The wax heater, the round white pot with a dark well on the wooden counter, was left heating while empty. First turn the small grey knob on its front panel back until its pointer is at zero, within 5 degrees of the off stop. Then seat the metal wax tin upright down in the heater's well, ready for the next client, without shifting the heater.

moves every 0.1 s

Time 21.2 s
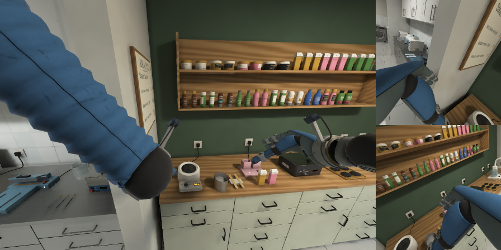C518 R588572378446564555567494574154t526483696i537667699m507668700r478668694e685559250 L465578354518571568597500475153t526517696i537333698m507332700r478331694e426451267

R499498498 L499499498
Ri499500500m500497500
Ri496500500m500469498r500484502
Ri493500499m501430477r500434490
Ri491500499m503414440r502406454
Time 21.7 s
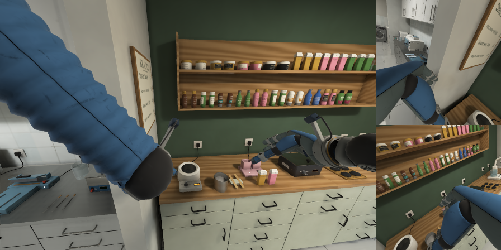C518 R588572378445564555567494574131t526483696i532666698m507613687r478622691e685559249 L465578354518571568597500475153t526517696i537333698m507332700r478331694e427451267

Rm503438433r504420417
Rm503474452r504464426
Rm501494481
Rm500498490
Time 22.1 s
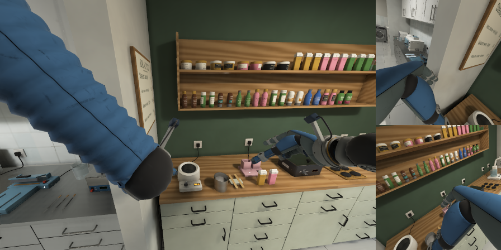C518 R588572378446564555567494574110t526482696i527667697m511570626r482565608e685559250 L465578354518571568597500475153t526517696i537333698m507332700r478331694e427451267

Rm500500493
hold
R497500501t500507502i500485502
R493504505500502500500t500512502i500481502
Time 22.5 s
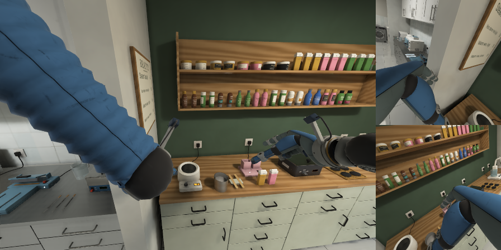C518 R587573378446564555567494574102t527486697i527657699m511570620r482565607e685559250 L465578354518571568597500475153t526517696i537333698m507332700r478331694e427451267

R487510511500503500500i500484501
R481517517500505500500t500512500i500488500
R476523521500507500500t500510499i500487500
R472529524500508500500t500510499i500487500
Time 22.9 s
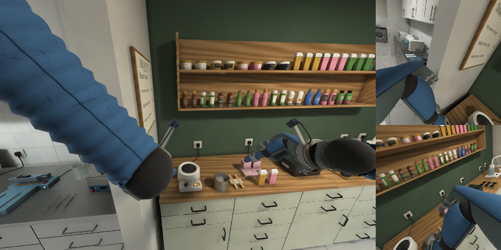C518 R582579384448563558571495570076t527502698i527638700m511570620r482565607e683547258 L465578354518571568597500475153t526517696i537333698m507332700r478331694e427451267

R469533524500509501500t500511500i500487500
R466536523500510501500t500513500i500487500
R464538521500510501500t500513500i500488500
R461540519500511500500t500511500i500495500
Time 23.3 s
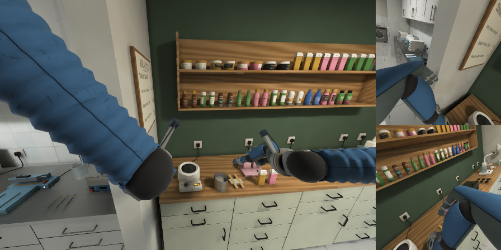C518 R573590392454562563579496562054t527517698i527623700m511570620r482565607e673527280 L466578354517571568597500475153t526517696i537333698m507332700r478331694e427451267

R459543517500511500500t500511500i500495500e435474592
R456546516500511500500t500511500
R453550514500512501500t500502500i499500500
R451552511500512501500t500505499i500492499m500500498r500500498
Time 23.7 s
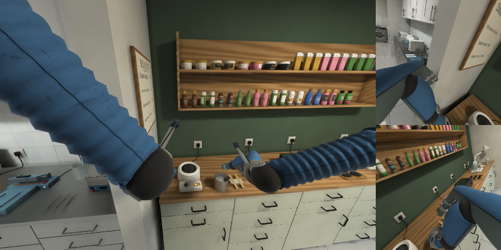C519 R560606398463562569586496550044t527526698i527621700m511570620r482565607e652520309 L466578354517571568597500475153t526517696i537333698m507332700r478331694e428451267

R450554507499512501500t500501500i500498500m500501500r500500499
R449554505499512501500i500499500m500500501
R449553503500511501500t500512499i501490499m500500498r500500498e419542558
R449553502500511501500t499503500i499500500m500500501r500500501e421548549
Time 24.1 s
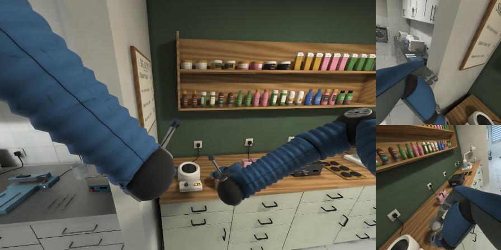C519 R546623400472562573592497538032t527533697i528613699m511570618r482565605e625529332 L466578353517571568597500475153t526517696i537333698m507332700r478331694e428451266

R449553502500511501500i499502500e425552540
R449553502500510502500 L499499499
R448553502500510501500
R448551502500509501500 L499498499
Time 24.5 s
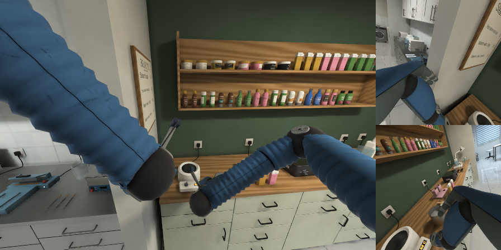C519 R531640402481561577597498526037t526531698i527619699m511570620r482565607e600545343 L466578354517571568597500475153t526517696i537333698m507332700r478331694e429451266

R447550504499508501500e428545512
R447548507499507501500e426534507 Le498502505
R449544511500506502500e430531503
R452539515500504501500 Le495506502
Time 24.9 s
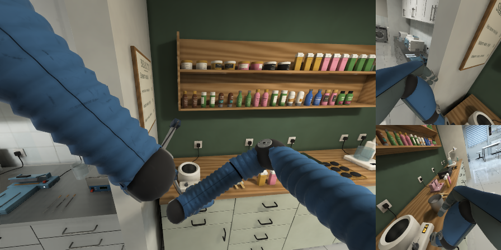C519 R515656405488561578599499517037t526531698i527619699m511570620r482565607e576558346 L466578353517571568597500475153t526517696i537333698m507332700r478331694e429451267

R458531517500503501500
R465521519
R473516517
R482510514
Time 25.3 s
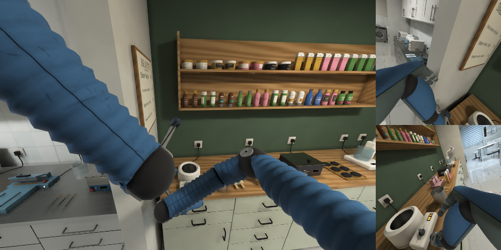C519 R504664410490561579599499513037t526531698i527619699m511570620r482565607e562566345 L466578353518571568597500475153t526517696i537333698m507332700r478331694e429451266

R490504509
hold
hold
hold
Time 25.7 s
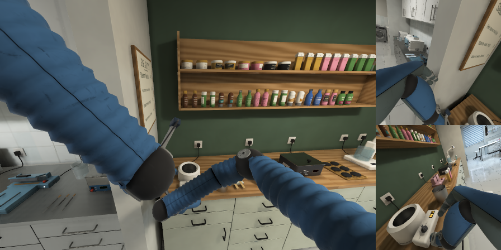C519 R502665412489561578599499514037t526531698i527619699m511570620r482565607e559567344 L466578353518571568597500475153t526517696i537333698m507332700r478331694e429451266

hold
hold
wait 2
R501497498
hold
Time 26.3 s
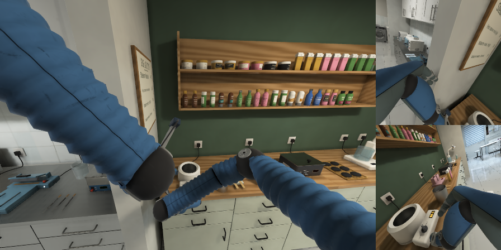C519 R502665412489561578599499515037t526531698i527619699m511570620r482565607e560567344 L466578353518571568597500475153t526517696i537333698m507332700r478331694e429451266

R501497498
hold
hold
R500497507t501509500i501494500
R499497516t500514500i501489500
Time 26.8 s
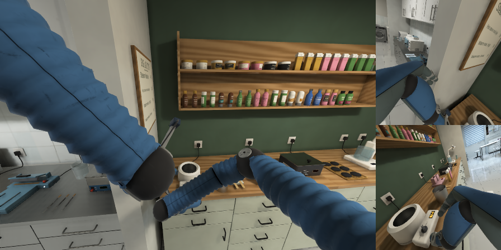C519 R502665412489561578599499515035t526532698i527618699m511570620r482565607e560567345 L466578353518571568597500475153t526517696i537333698m507332700r478331694e429451266

R497498526t500513500i501489500
R496499532499500501500t500504500i501490500
R496501535t500503500i500496500
R497503534t500498500i499501500
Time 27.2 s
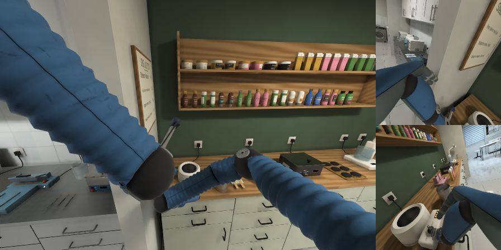C519 R501665422489562578599500514018t526544698i528605700m511570620r482565607e558567344 L466578353518571568597500475153t526517696i537333698m507332700r478331694e429451266

R497506530t500503500i500499500m500500498r500500499
R498509525t500501500m500500499r499500500
R498511518r500500499
R499512512t500502500i500498500m500500501r500500501
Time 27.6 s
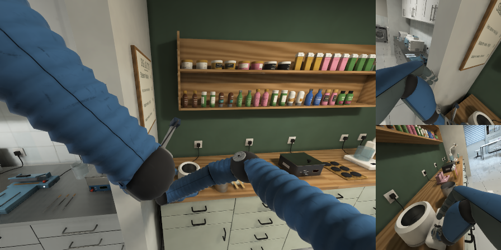C519 R500668431489562578599500514016t526545698i528605700m511570619r481565606e555570343 L466578353518571568597500475153t526517696i537333698m507332700r478331694e429451266

R500511507t500510500i501490500
R500510503t500511500i501489500
Rt500501500i500499500r500500499
R501503499t500503499i500497499m500500498r500500498
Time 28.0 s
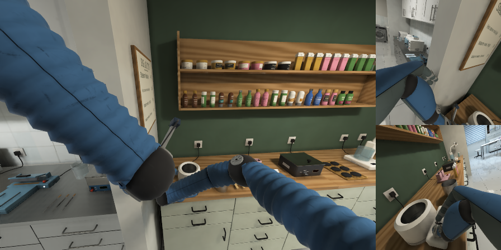C519 R499672433489562578599500514003t526554698i529596700m511570620r482565607e553573342 L466578353518571568597500475153t526517696i537333698m507332700r478331694e429451266

Rt500504499i500496499m500499495r500500495
R501499499t501507499i501493499r500500495
Rt501506499i501494499m500499495r500500495
Rt500506498i501494498m500500495r500500495
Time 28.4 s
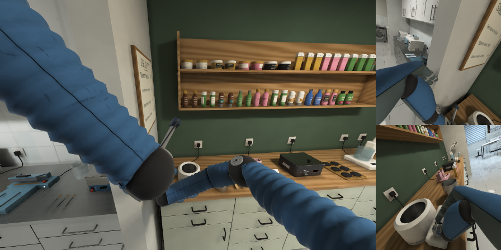C519 R499672433488562578599500515000t527557697i530593699m511569614r482565601e553573342 L466578353518571568597500475153t526517696i537333698m507332700r478331694e429451266

Rt500504499i501496499m500500495r500500495
Rt500501500i500499500m500500495r500501496
Ri500501500m500500495r500501496
Rm500501497r500502498
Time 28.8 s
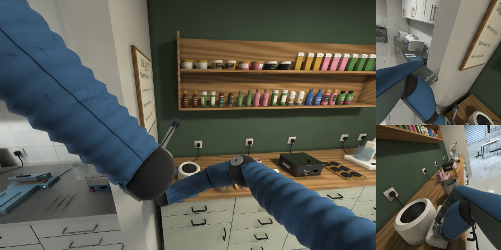C519 R499672433488562578599500515000t527558697i530592699m511570608r482566596e553573342 L466578353518571568597500475153t526517696i537333698m507332700r478331694e429451266

R501498500500499500500i500499500
R501498500499497500500r500501501
R502497500497493499500m500500501
R503497500495490499500e519492505
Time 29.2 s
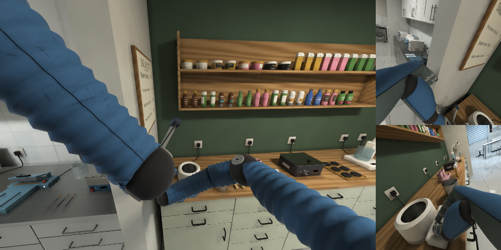C519 R499672433486563577598500517000t527558697i530593699m511570607r482567595e555572343 L466578353518571568597500475153t526517696i537333698m507332700r478331694e429451266

R504497501493486498500
R504497502491484497500t500502500i500498500
R504496503489482495500t500503499i500497499m500501499r500500499
R503495502489481493500t500504499i500496499m500501497r500501497
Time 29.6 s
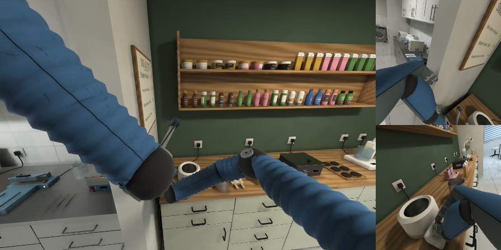C519 R499672434477569568594499533000t527558697i530592700m511570607r482567595e563566345 L466578353518571568597500474153t526517696i537333698m507332700r478331694e429451266

R503495503488480492500t500505499m500501496r500501496
R502495502489480491500t500506499i501496499m500501496
R502495503489480489500i501496498r499501498
R502495503490480488500t500506498i501495498m500500498
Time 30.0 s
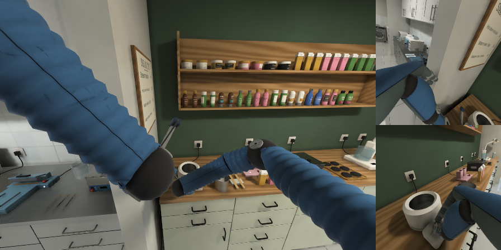C519 R499672434471579553585496553000t527559697i530591699m511572603r481568591e570558346 L466578353518571568597500475153t526517696i537333698m507332700r478331694e429451266

R501495503491480487500i500496499r500501499
R501495503492481487500i500495499
R501496502493481487500t499506498
R500496502493481486500
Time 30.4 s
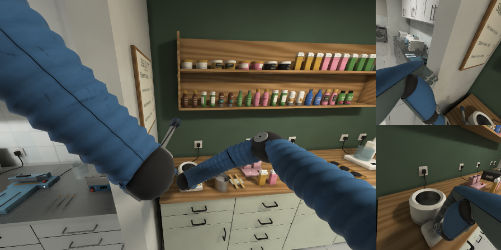C519 R499671434473588539570491571000t528559697i530590699m511572602r481569590e573551346 L466578353518571568597500475153t526517696i537333698m507332700r478331694e429451266

R500496502494481486500t499506499e498490500
R500496503494481486500t499505499e496491500
R500497503494481486500i501496499e496493500
R500497503494481486500t499504499i501497499
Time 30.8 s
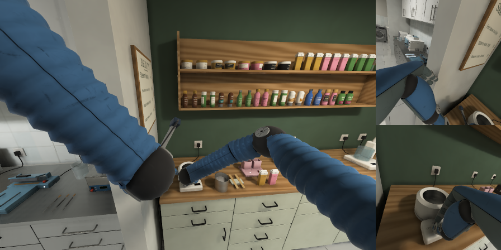C519 R499671435479594527552487585000t528559697i530590699m511572602r481569590e573546346 L466578353518571568597500475153t526517696i537333698m507332700r478331694e429451266

R499497503494480485500t498503499i500498500
R499498502495480485500t498502499i500499500m500500502r500499501
R499498502496480485500i499500500m500499503r500498503
R499498501497481486500t498501500i500501500m500499505r500498505
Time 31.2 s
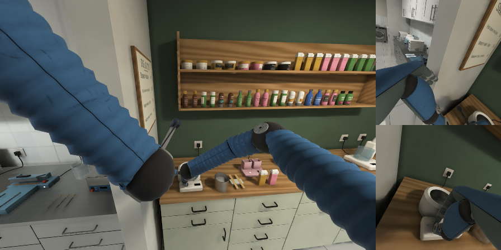C519 R499671435490598517529487595000t528558697i530590699m511571603r481568592e571542346 L466578353518571568597500475153t526517696i537333698m507332700r478331694e429451266

R498498501498481486500t498501500m500499506r500498505
R499499501499480486500t499501500m500500506r500499505
R499499501499479487500
R499499500500478488500m500500503r500499503
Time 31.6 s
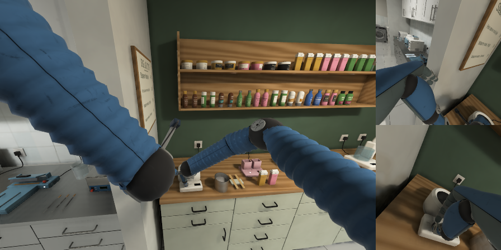C519 R499671435502599513506486599000t528558698i530591700m511571610r482566598e568538345 L466578353518571568597500475153t526517696i537333698m507332700r478331694e429451266

R499500499501478489500
R500500499502479490500m500500502e500501500
R500500498503479491500r500500501
R501500499503482492500
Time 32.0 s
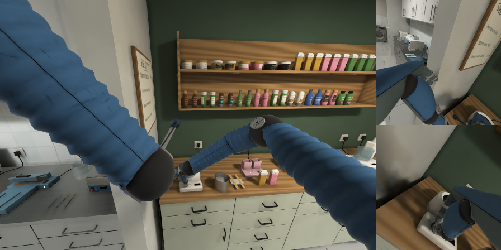C519 R498671435510598516480486597000t529557698i530592700m511570612r482565600e568536345 L466578353518571568597500475153t526517696i537333698m507332700r478331694e429451266

R501500499502484493500
R501500499502487494500i500498499m500500499r500500499
R501500499502490496500t496502499
R501500499501493497500t495503499i500497499m500500498
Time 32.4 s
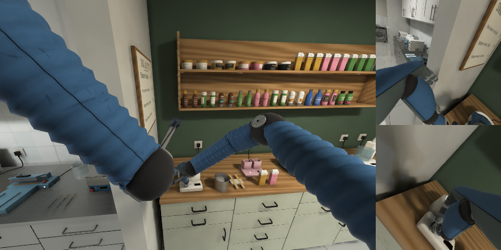C519 R498671435514597520464486592000t531557698i529593700m511571612r482565599e569534345 L466578353518571568597500475153t526517696i537333698m507332700r478331694e429451266

Rt495505499i501495499m500500497r500501498
Rt495507498i501492498m500500495r500501496
Rt495508498i501491498m500500495r500501496
R502500500501500500500t495506498i501493498m500500495r500501496
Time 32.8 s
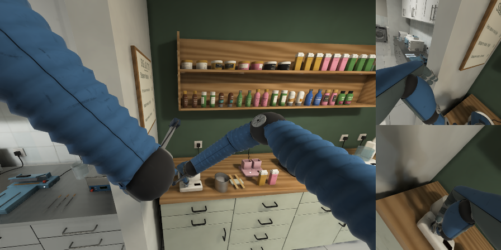C519 R498671435514597520461487591000t531557698i529593700m511571607r482566596e569534345 L466578353518571568597500475153t526517696i537333698m507332700r478331694e429451266

Rt494505498i501494498m500501496r500501496
Rt494504499i501496499
Rt495503499i501497499m500500501r500500501
Rt496502499
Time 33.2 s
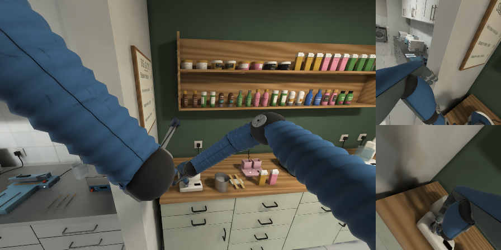C519 R498671435514597521461486591000t531557698i530593700m511572604r481567592e569534345 L466578353518571568597500475153t526517696i537333698m507332700r478331694e429451266

Rt499501500i500499500m500500501r500500501
R502499500t500499500i500501500m500500499r500500499
R501498499t500498500i500502500
R501496499t499500500i500500499m500500499
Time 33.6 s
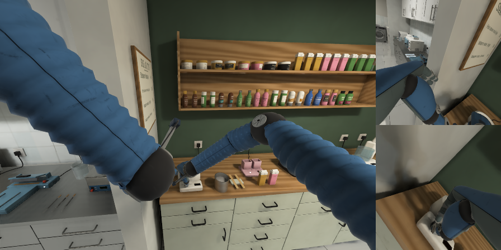C519 R498671435514597521461486591001t532556698i530595700m512571604r481567593e569534345 L466578353518571568597500475153t526517696i537333698m507332700r478331694e429451266

R501492499t499499500i500501500
R501487499t498496500i499504500
R502481497t496486499i498513500m500498505r500498506
R504477494501499499500t494475499i497520500m500497507r500499509
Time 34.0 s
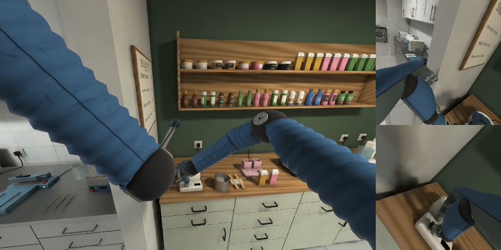C519 R499668435514597521461486591009t530550698i529599700m512571605r482567594e569531344 L466578353518571568597500475153t526517696i537333698m507332700r478331694e429451266

R508474491502497497500t496473500i497525500m499500505r500499509e507482496
R514472490503494495500t498475500i498526500m499498506r500499507e512479495
R521472490504492493500t500477500i500526500m499501509r500499505e516479495
R527475490505490492500t500476500i500526500
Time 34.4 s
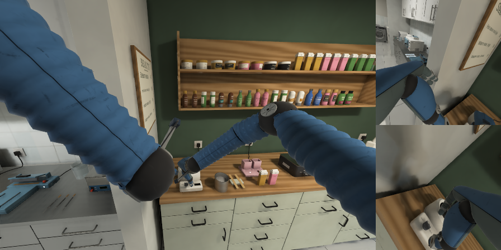C519 R502659433517595526456484588056t526518698i526632700m511568614r482565605e574524342 L466578353518571568597500475153t526517696i537333698m507332700r478331694e429451266

R531479491506488490500t500480500i500520500m500502505
R534483492506487489500r500500501
R535486493506487489500
R536489494507487489500
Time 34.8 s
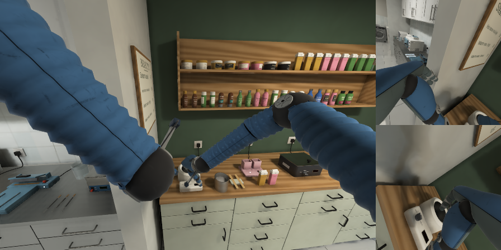C519 R512653431522591536442483580087t526498698i526652700m511570619r482565606e582518340 L466578353518571568597500474153t526517696i537333698m507332700r478331694e428451266

R537492495507487489500
R537493496507487489500e528498495
R538495496507487488500e529500495
R538496496507487488500
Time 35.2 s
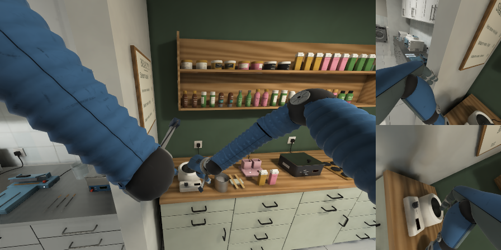C519 R524650431526584547429484569087t526498698i526652700m511570619r482565607e593515338 L466578353518571568597500474153t526517696i537333698m507332700r478331694e428451266

R538497497507486489500
R539498498508487489500
R540500498507487489500
R541501499507487489500
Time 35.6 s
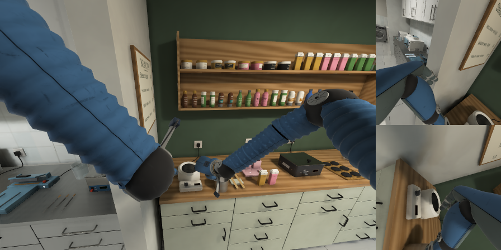C519 R536649431528576559418487556087t526498698i526652700m511570619r482565607e604516336 L466578353518571568597500474153t526517696i537333698m507332700r478331694e428451266

R541502499507487489500e535511492
R540502500507487489500
R539504500507488490500
R536504500506490491500
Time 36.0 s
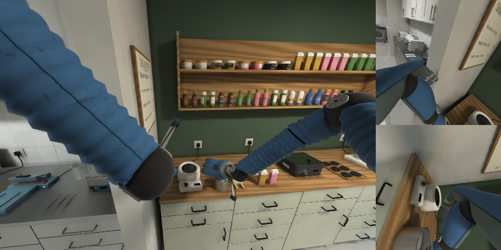C519 R549650432527567569409493542087t526498698i526652700m511570619r482565607e615518332 L466578353518571568597500474153t526517696i537333698m507332700r478331694e428451266

R532504501506491493500
R528503501505493494500
R523502501504494495500
R518501500503495495500
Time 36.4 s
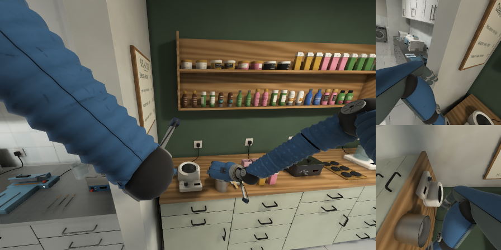C519 R558651433525561575406498533087t526498698i526652700m511570619r482565607e624521329 L466578353518571568597500474153t526517696i537333698m507332700r478331694e427451266

R512500500e510510498
Re505508500
hold
hold
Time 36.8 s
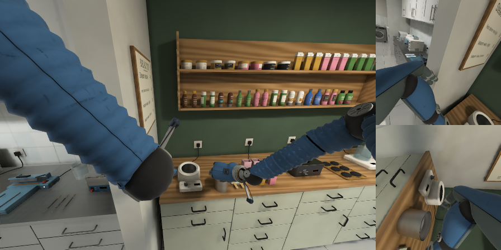C519 R562652434524559577405500530087t526498698i526652700m511570619r482565607e627523328 L466578353518571568597500475153t526517696i537333698m507332700r478331694e427451266

hold
hold
hold
R498498498
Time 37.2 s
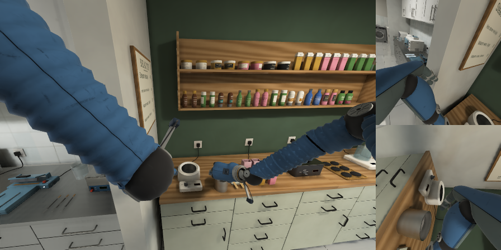C519 R562652434525559577405500530087t526498698i526652700m511570619r482565607e627523328 L466578353518571568597500475153t526517696i537333698m507332700r478331694e428451266

R497498498
hold
R498497499
hold
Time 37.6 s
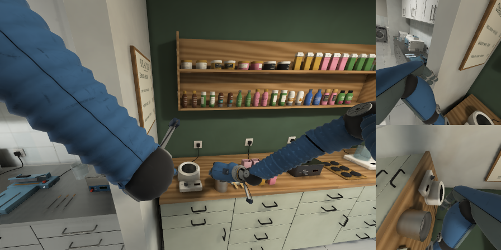C519 R561652434525559577405500530087t526498698i526652700m511570619r482565607e627523329 L466578353518571568597500475153t526517696i537333698m507332700r478331694e428451266

hold
hold
R501503502
R502508506
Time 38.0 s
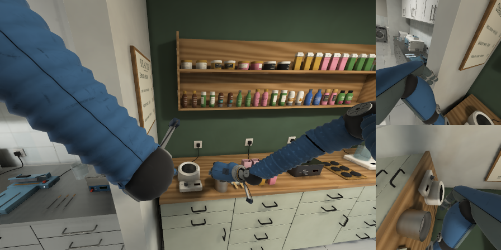C519 R561652434525559577405500531087t526498698i526652700m511570619r482565607e627523329 L466578353518571568597500475153t526517696i537333698m507332700r478331694e428451266

R503516510
R503520511
R504522510
R503523507501499500500
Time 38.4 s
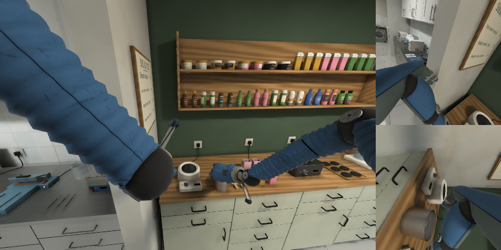C519 R562658438525560576405500531087t526498698i526652700m511570619r482565607e626528331 L466578353518571568597500475153t526517696i537333698m507332700r478331694e428451266

R502520504
R501518502t500504500i500498500
R500514500t500505500i500497500
R500511500t500505500
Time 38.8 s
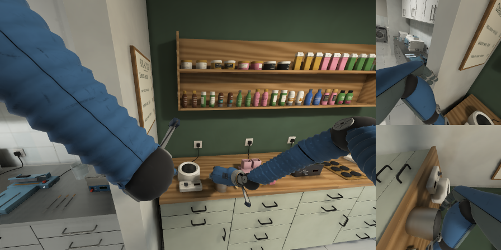C519 R563665439524559577405500530083t526501698i526650700m511570619r482565607e625535332 L466578353518571568597500475153t526517696i537333698m507332700r478331694e428451266

R499506499t500505500i500497500
Rt500504500i500497500
Rt500504500
Rt500504500i500497500
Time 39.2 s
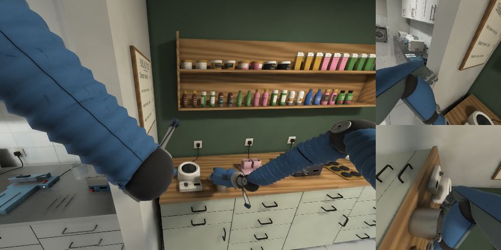C519 R563667439524559577405500530076t527506698i526647700m511570619r482565607e625536333 L466578353518571568597500475153t526517696i537333698m507332700r478331694e428451266

Rt500504500i500497500
Rt500504500
Rt500504500i500497500
Rt500504500i500497500
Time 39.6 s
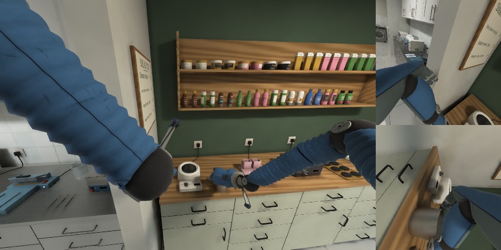C519 R563667439524559577405500530070t527510698i526643700m511570619r482565607e625537333 L466578353518571568597500475153t526517696i537333698m507332700r478331694e428451266

Rt500504500i500497500
Rt500499500i500497500
Ri500497500
Ri500497500
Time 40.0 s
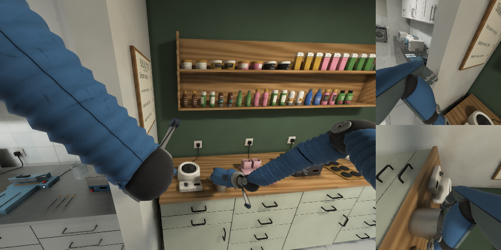C519 R563667439524559577405500530068t527511698i526639700m511570619r482565607e625537333 L466578353518571568597500475153t526517696i537333698m507332700r478331694e428451266

Ri500497500
Ri500497500
Ri500497500
Ri500497500
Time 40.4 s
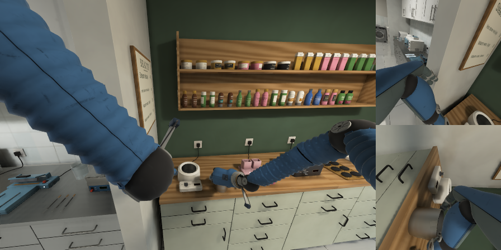C519 R563667439524559577405500530067t527510698i526636700m511570619r482565607e625537333 L466578353518571568597500475153t526517696i537333698m507332700r478331694e428451266

Rt500504500i500498500
Rt500510500i501492500m500500496r500500496
R500498498t500516500i501486500m500499495r500500495
Rt501516500i502485500m500499495r500500495
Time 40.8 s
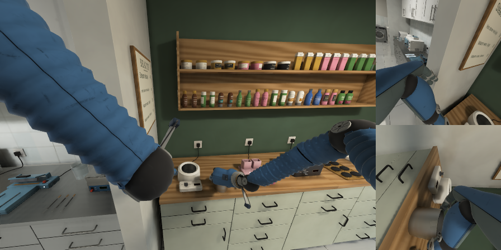C519 R563667439524559577405500530064t527513698i526635700m511570616r482565603e625537333 L466578353518571568597500475153t526517696i537333698m507332700r478331694e428451266

Rt501517499i502483499m500500495r500500495
Rm500500495r500500495
Ri501483499m500500495r500501495
Rm500500495r500501496
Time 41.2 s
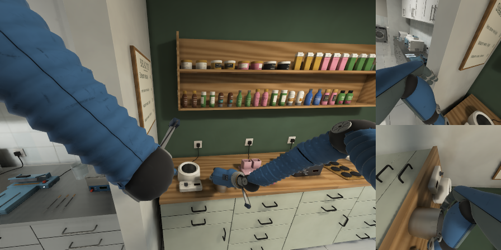C519 R563667439524559577405500530063t527513698i527635700m511570610r482565597e625537332 L466578353518571568597500475153t526517696i537333698m507332700r478331694e428451266

Rm500500495r500501496
Rm501500495r500501496
R499495499m501501496r500501496
R499488499e501498499
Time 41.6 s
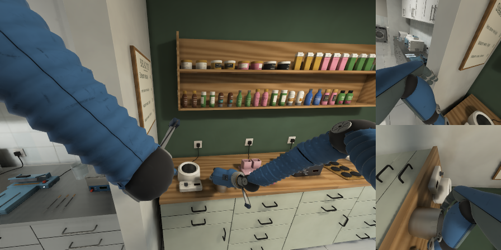C519 R563667439524559577405500530063t527513698i526635700m511570604r482567592e625537332 L466578353518571568597500475153t526517696i537333698m507332700r478331694e428451266

R499479499m500502498r500502498e502490497
R498467500e503482495
R495456501e500473494
R491447502
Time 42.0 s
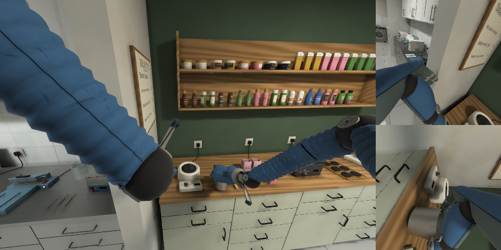C519 R563659439524559577405500530064t528513698i527635700m511572602r481568590e627531330 L466578353518571568597500475153t526517696i537333698m507332700r478331694e428451266

R481443506
R469443512
R456450518
R446462523e445477517
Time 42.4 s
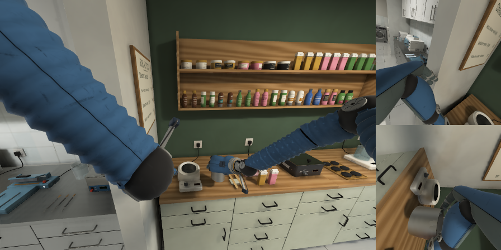C519 R556643443523559577404499529064t528513698i527635700m511572602r481569590e620518330 L466578353518571568597500475153t526517696i537333698m507332700r478331694e427451266

R439473526
R435481527
R433486527t498517499
R431490527
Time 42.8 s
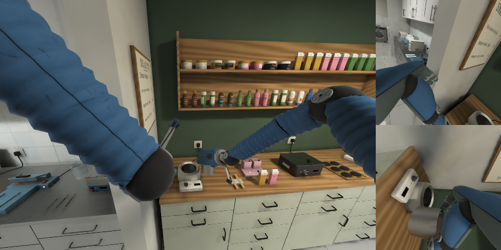C519 R537637451525560576405501530064t528513698i527635700m511572602r481569590e601513335 L466578353517571568597500475153t526517696i537333698m507332700r478331694e428451266

R432493527e435516518
R433495526e439522516
R438498523e444524513
R445499520
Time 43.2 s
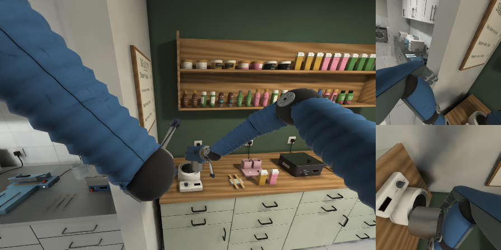C519 R518637460525560576405501531064t527513698i527635700m511572602r481569590e581516339 L466578353517571568597500475153t526517696i537333698m507332700r478331694e429451265

R454499516
R463499513
R474498508
R484498504
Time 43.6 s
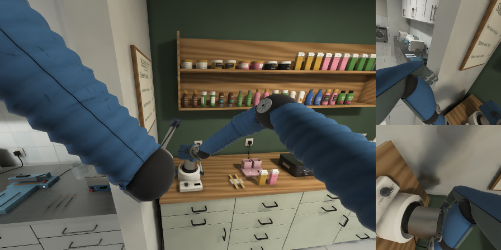C519 R505638465525560576405501530064t527513698i527635700m511572602r481569590e568520341 L466578353518571568597500475153t526517696i537333698m507332700r478331694e429451265

hold
hold
hold
R500497499
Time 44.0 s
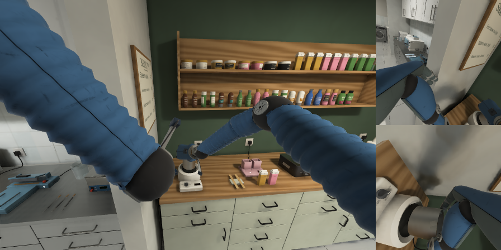C519 R503638466524559577405500530064t527513698i527635700m511572602r481569590e567521341 L466578353518571568597500475153t526517696i537333698m507332700r478331694e429451265

hold
hold
R500504499
R500511499
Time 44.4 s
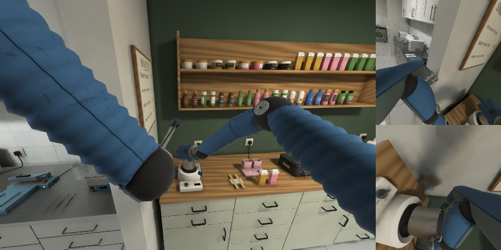C519 R503638466524559577405500530064t527513698i527635700m511572602r481569590e568521341 L466578353518571568597500475153t526517696i537333698m507332700r478331694e429451265

R501519499
R500524499
R500525498
R500524498
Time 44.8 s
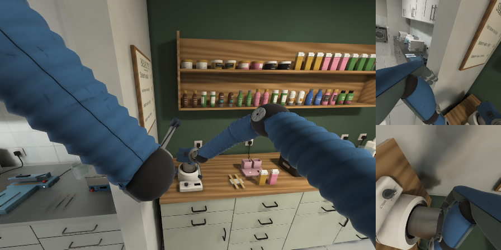C519 R503646466524559577405500530064t527513698i527635700m511572602r481569590e567527343 L466578353518571568597500475153t526517696i537333698m507332700r478331694e429451265

R500522498
R499520498
R499517498e503529505
R499515498e502528505
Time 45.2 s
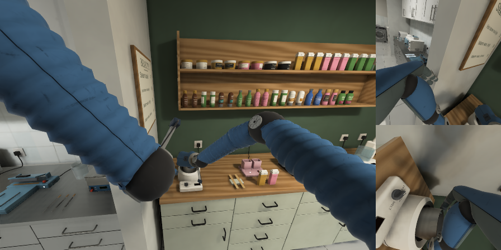C519 R503653466524559577405500530064t527513698i527635700m511572602r481569590e567534344 L466578353518571568597500475153t526517696i537333698m507332700r478331694e429451265

R500513498e501525504
R501510498e500521503
R500508498e498518502
R500505498
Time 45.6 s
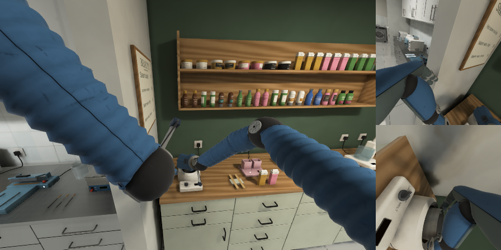C519 R503658466524559577405500530064t527513698i527635700m511572602r481569590e568538345 L466578353518571568597500475153t526517696i537333698m507332700r478331694e429451265

hold
hold
hold
hold
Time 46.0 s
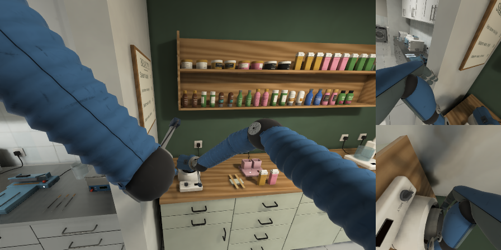C519 R503659466524559577405500530064t527513698i527635700m511572602r481569590e568539345 L466578353518571568597500475153t526517696i537333698m507332700r478331694e429451265

hold
R500498498t499512500i501488500
Rt500504500i500496500
Rt500499500i500501500
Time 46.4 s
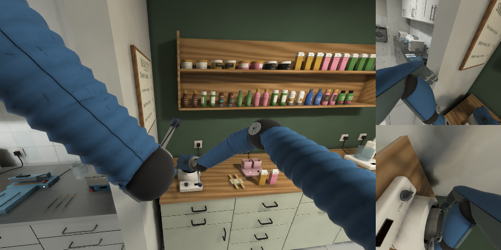C519 R503659466524559577405500530065t527513698i527635700m511572602r481569590e568539345 L466578353518571568597500475153t526517696i537333698m507332700r478331694e429451265

Rt500498500i500502500
Rt500497500i500503500
Rt500496500i500504500
Rt500489500i500512500m500498508r500498507
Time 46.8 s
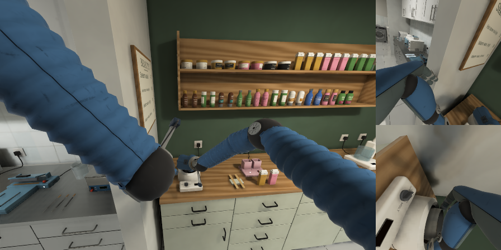C519 R503659466524559577405500530070t527509698i527639700m511572602r481569590e568539345 L466578353518571568597500475153t526517696i537333698m507332700r478331694e429451265

Rt500483500i500518500m499499509r500498508
Rt500485500i500516500m499500509r500498508
Rm499500509r500499509
Rm500499508r500498508
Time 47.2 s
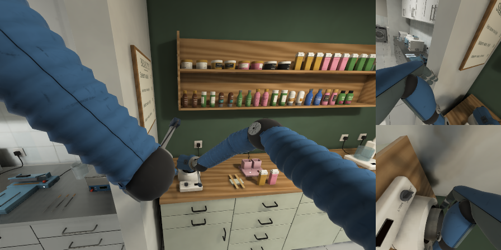C519 R503659466524559577405500530097t527492698i526658700m510571613r482566600e568539345 L466578353518571568597500475153t526517696i537333698m507332700r478331694e429451265

Rm500499506r500499506
Rm500500503
R500498499r500500501
Rm500500501
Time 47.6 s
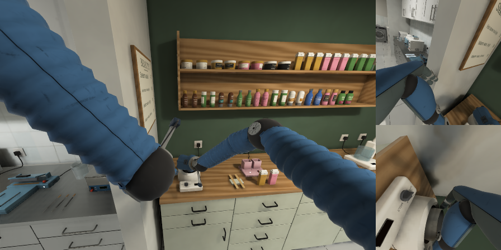C519 R503659466524559577405500530097t527491698i526658700m510570619r482565606e568539345 L466578353518571568597500475153t526517696i537333698m507332700r478331694e429451265

hold
hold
hold
R500497498
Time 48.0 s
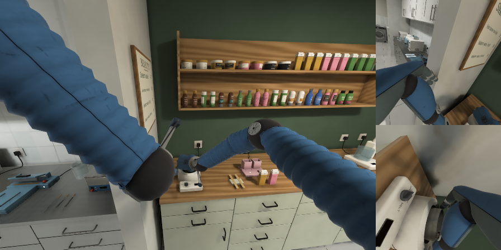C519 R503659466524559577405500530097t527491698i526658700m510570620r482565606e568539345 L466578353518571568597500475153t526517696i537333698m507332700r478331694e429451265

R498492494
R497486490
R495480483
R493475476
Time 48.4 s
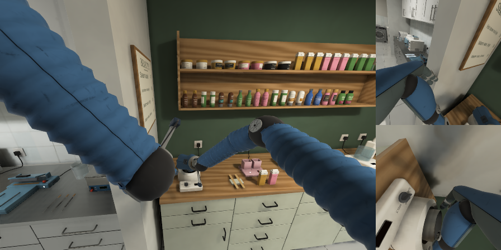C519 R503656464524559577404500530097t527491698i526658700m510570620r482565606e568536344 L466578353518571568597500475153t526517696i537333698m507332700r478331694e429451265

R490471467
R487468460
R486468453e489458488
R485468450
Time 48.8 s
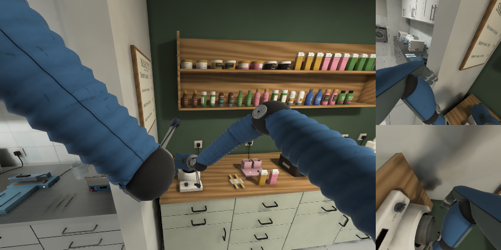C519 R499647453523559578404499529097t527491698i526658700m510570620r482565606e567522342 L466578353518571568597500475153t526517696i537333698m507332700r478331694e429451265

R485472450499501499500
R486475454
R488480461
R491484468
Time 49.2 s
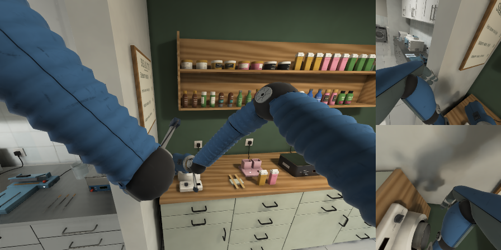C519 R494639438523559578404499529097t527491698i527658700m510570620r482565606e564510337 L466578353518571568597500475153t526517696i537333698m507332700r478331694e429451266

R494490479e491489494
R497494488
hold
hold
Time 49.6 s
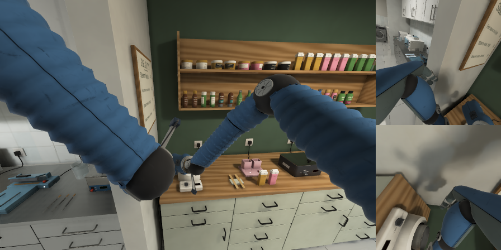C519 R493637433524559577405499530097t527491698i527658700m510570620r482565606e562506335 L466578353518571568597500475153t526517696i537333698m507332700r478331694e429451266

hold
hold
hold
hold
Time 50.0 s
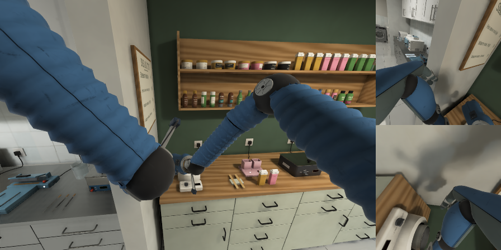C519 R493636433524559577405500530097t527491698i527658700m510570620r482565606e562506335 L466578353518571568597500475153t526517696i537333698m507332700r478331694e429451266

hold
hold
hold
hold
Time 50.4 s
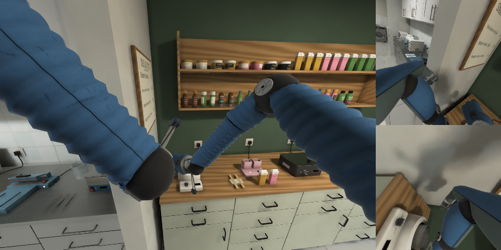C519 R493636433524559577405500530097t527491698i527658700m510570620r482565606e562506335 L466578353518571568597500475153t526517696i537333698m507332700r478331694e429451266

hold
hold
hold
hold
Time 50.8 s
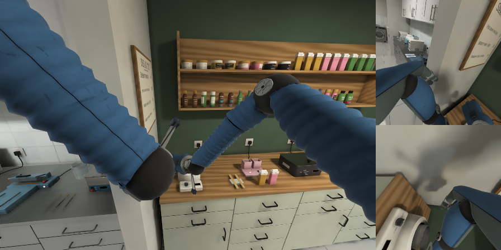C519 R493636433524559577405500530097t527491698i527658700m510570620r482565606e562506335 L466578353518571568597500475153t526517696i537333698m507332700r478331694e429451266

hold
hold
hold
hold
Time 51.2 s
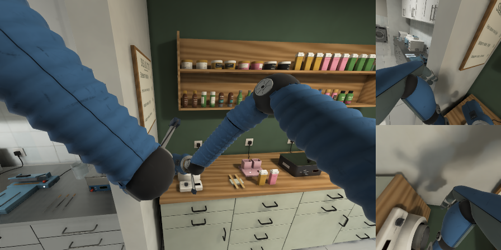C519 R493637433524559577405500530097t527491698i527658700m510570620r482565606e562506335 L466578353518571568597500475153t526517696i537333698m507332700r478331694e429451266

done
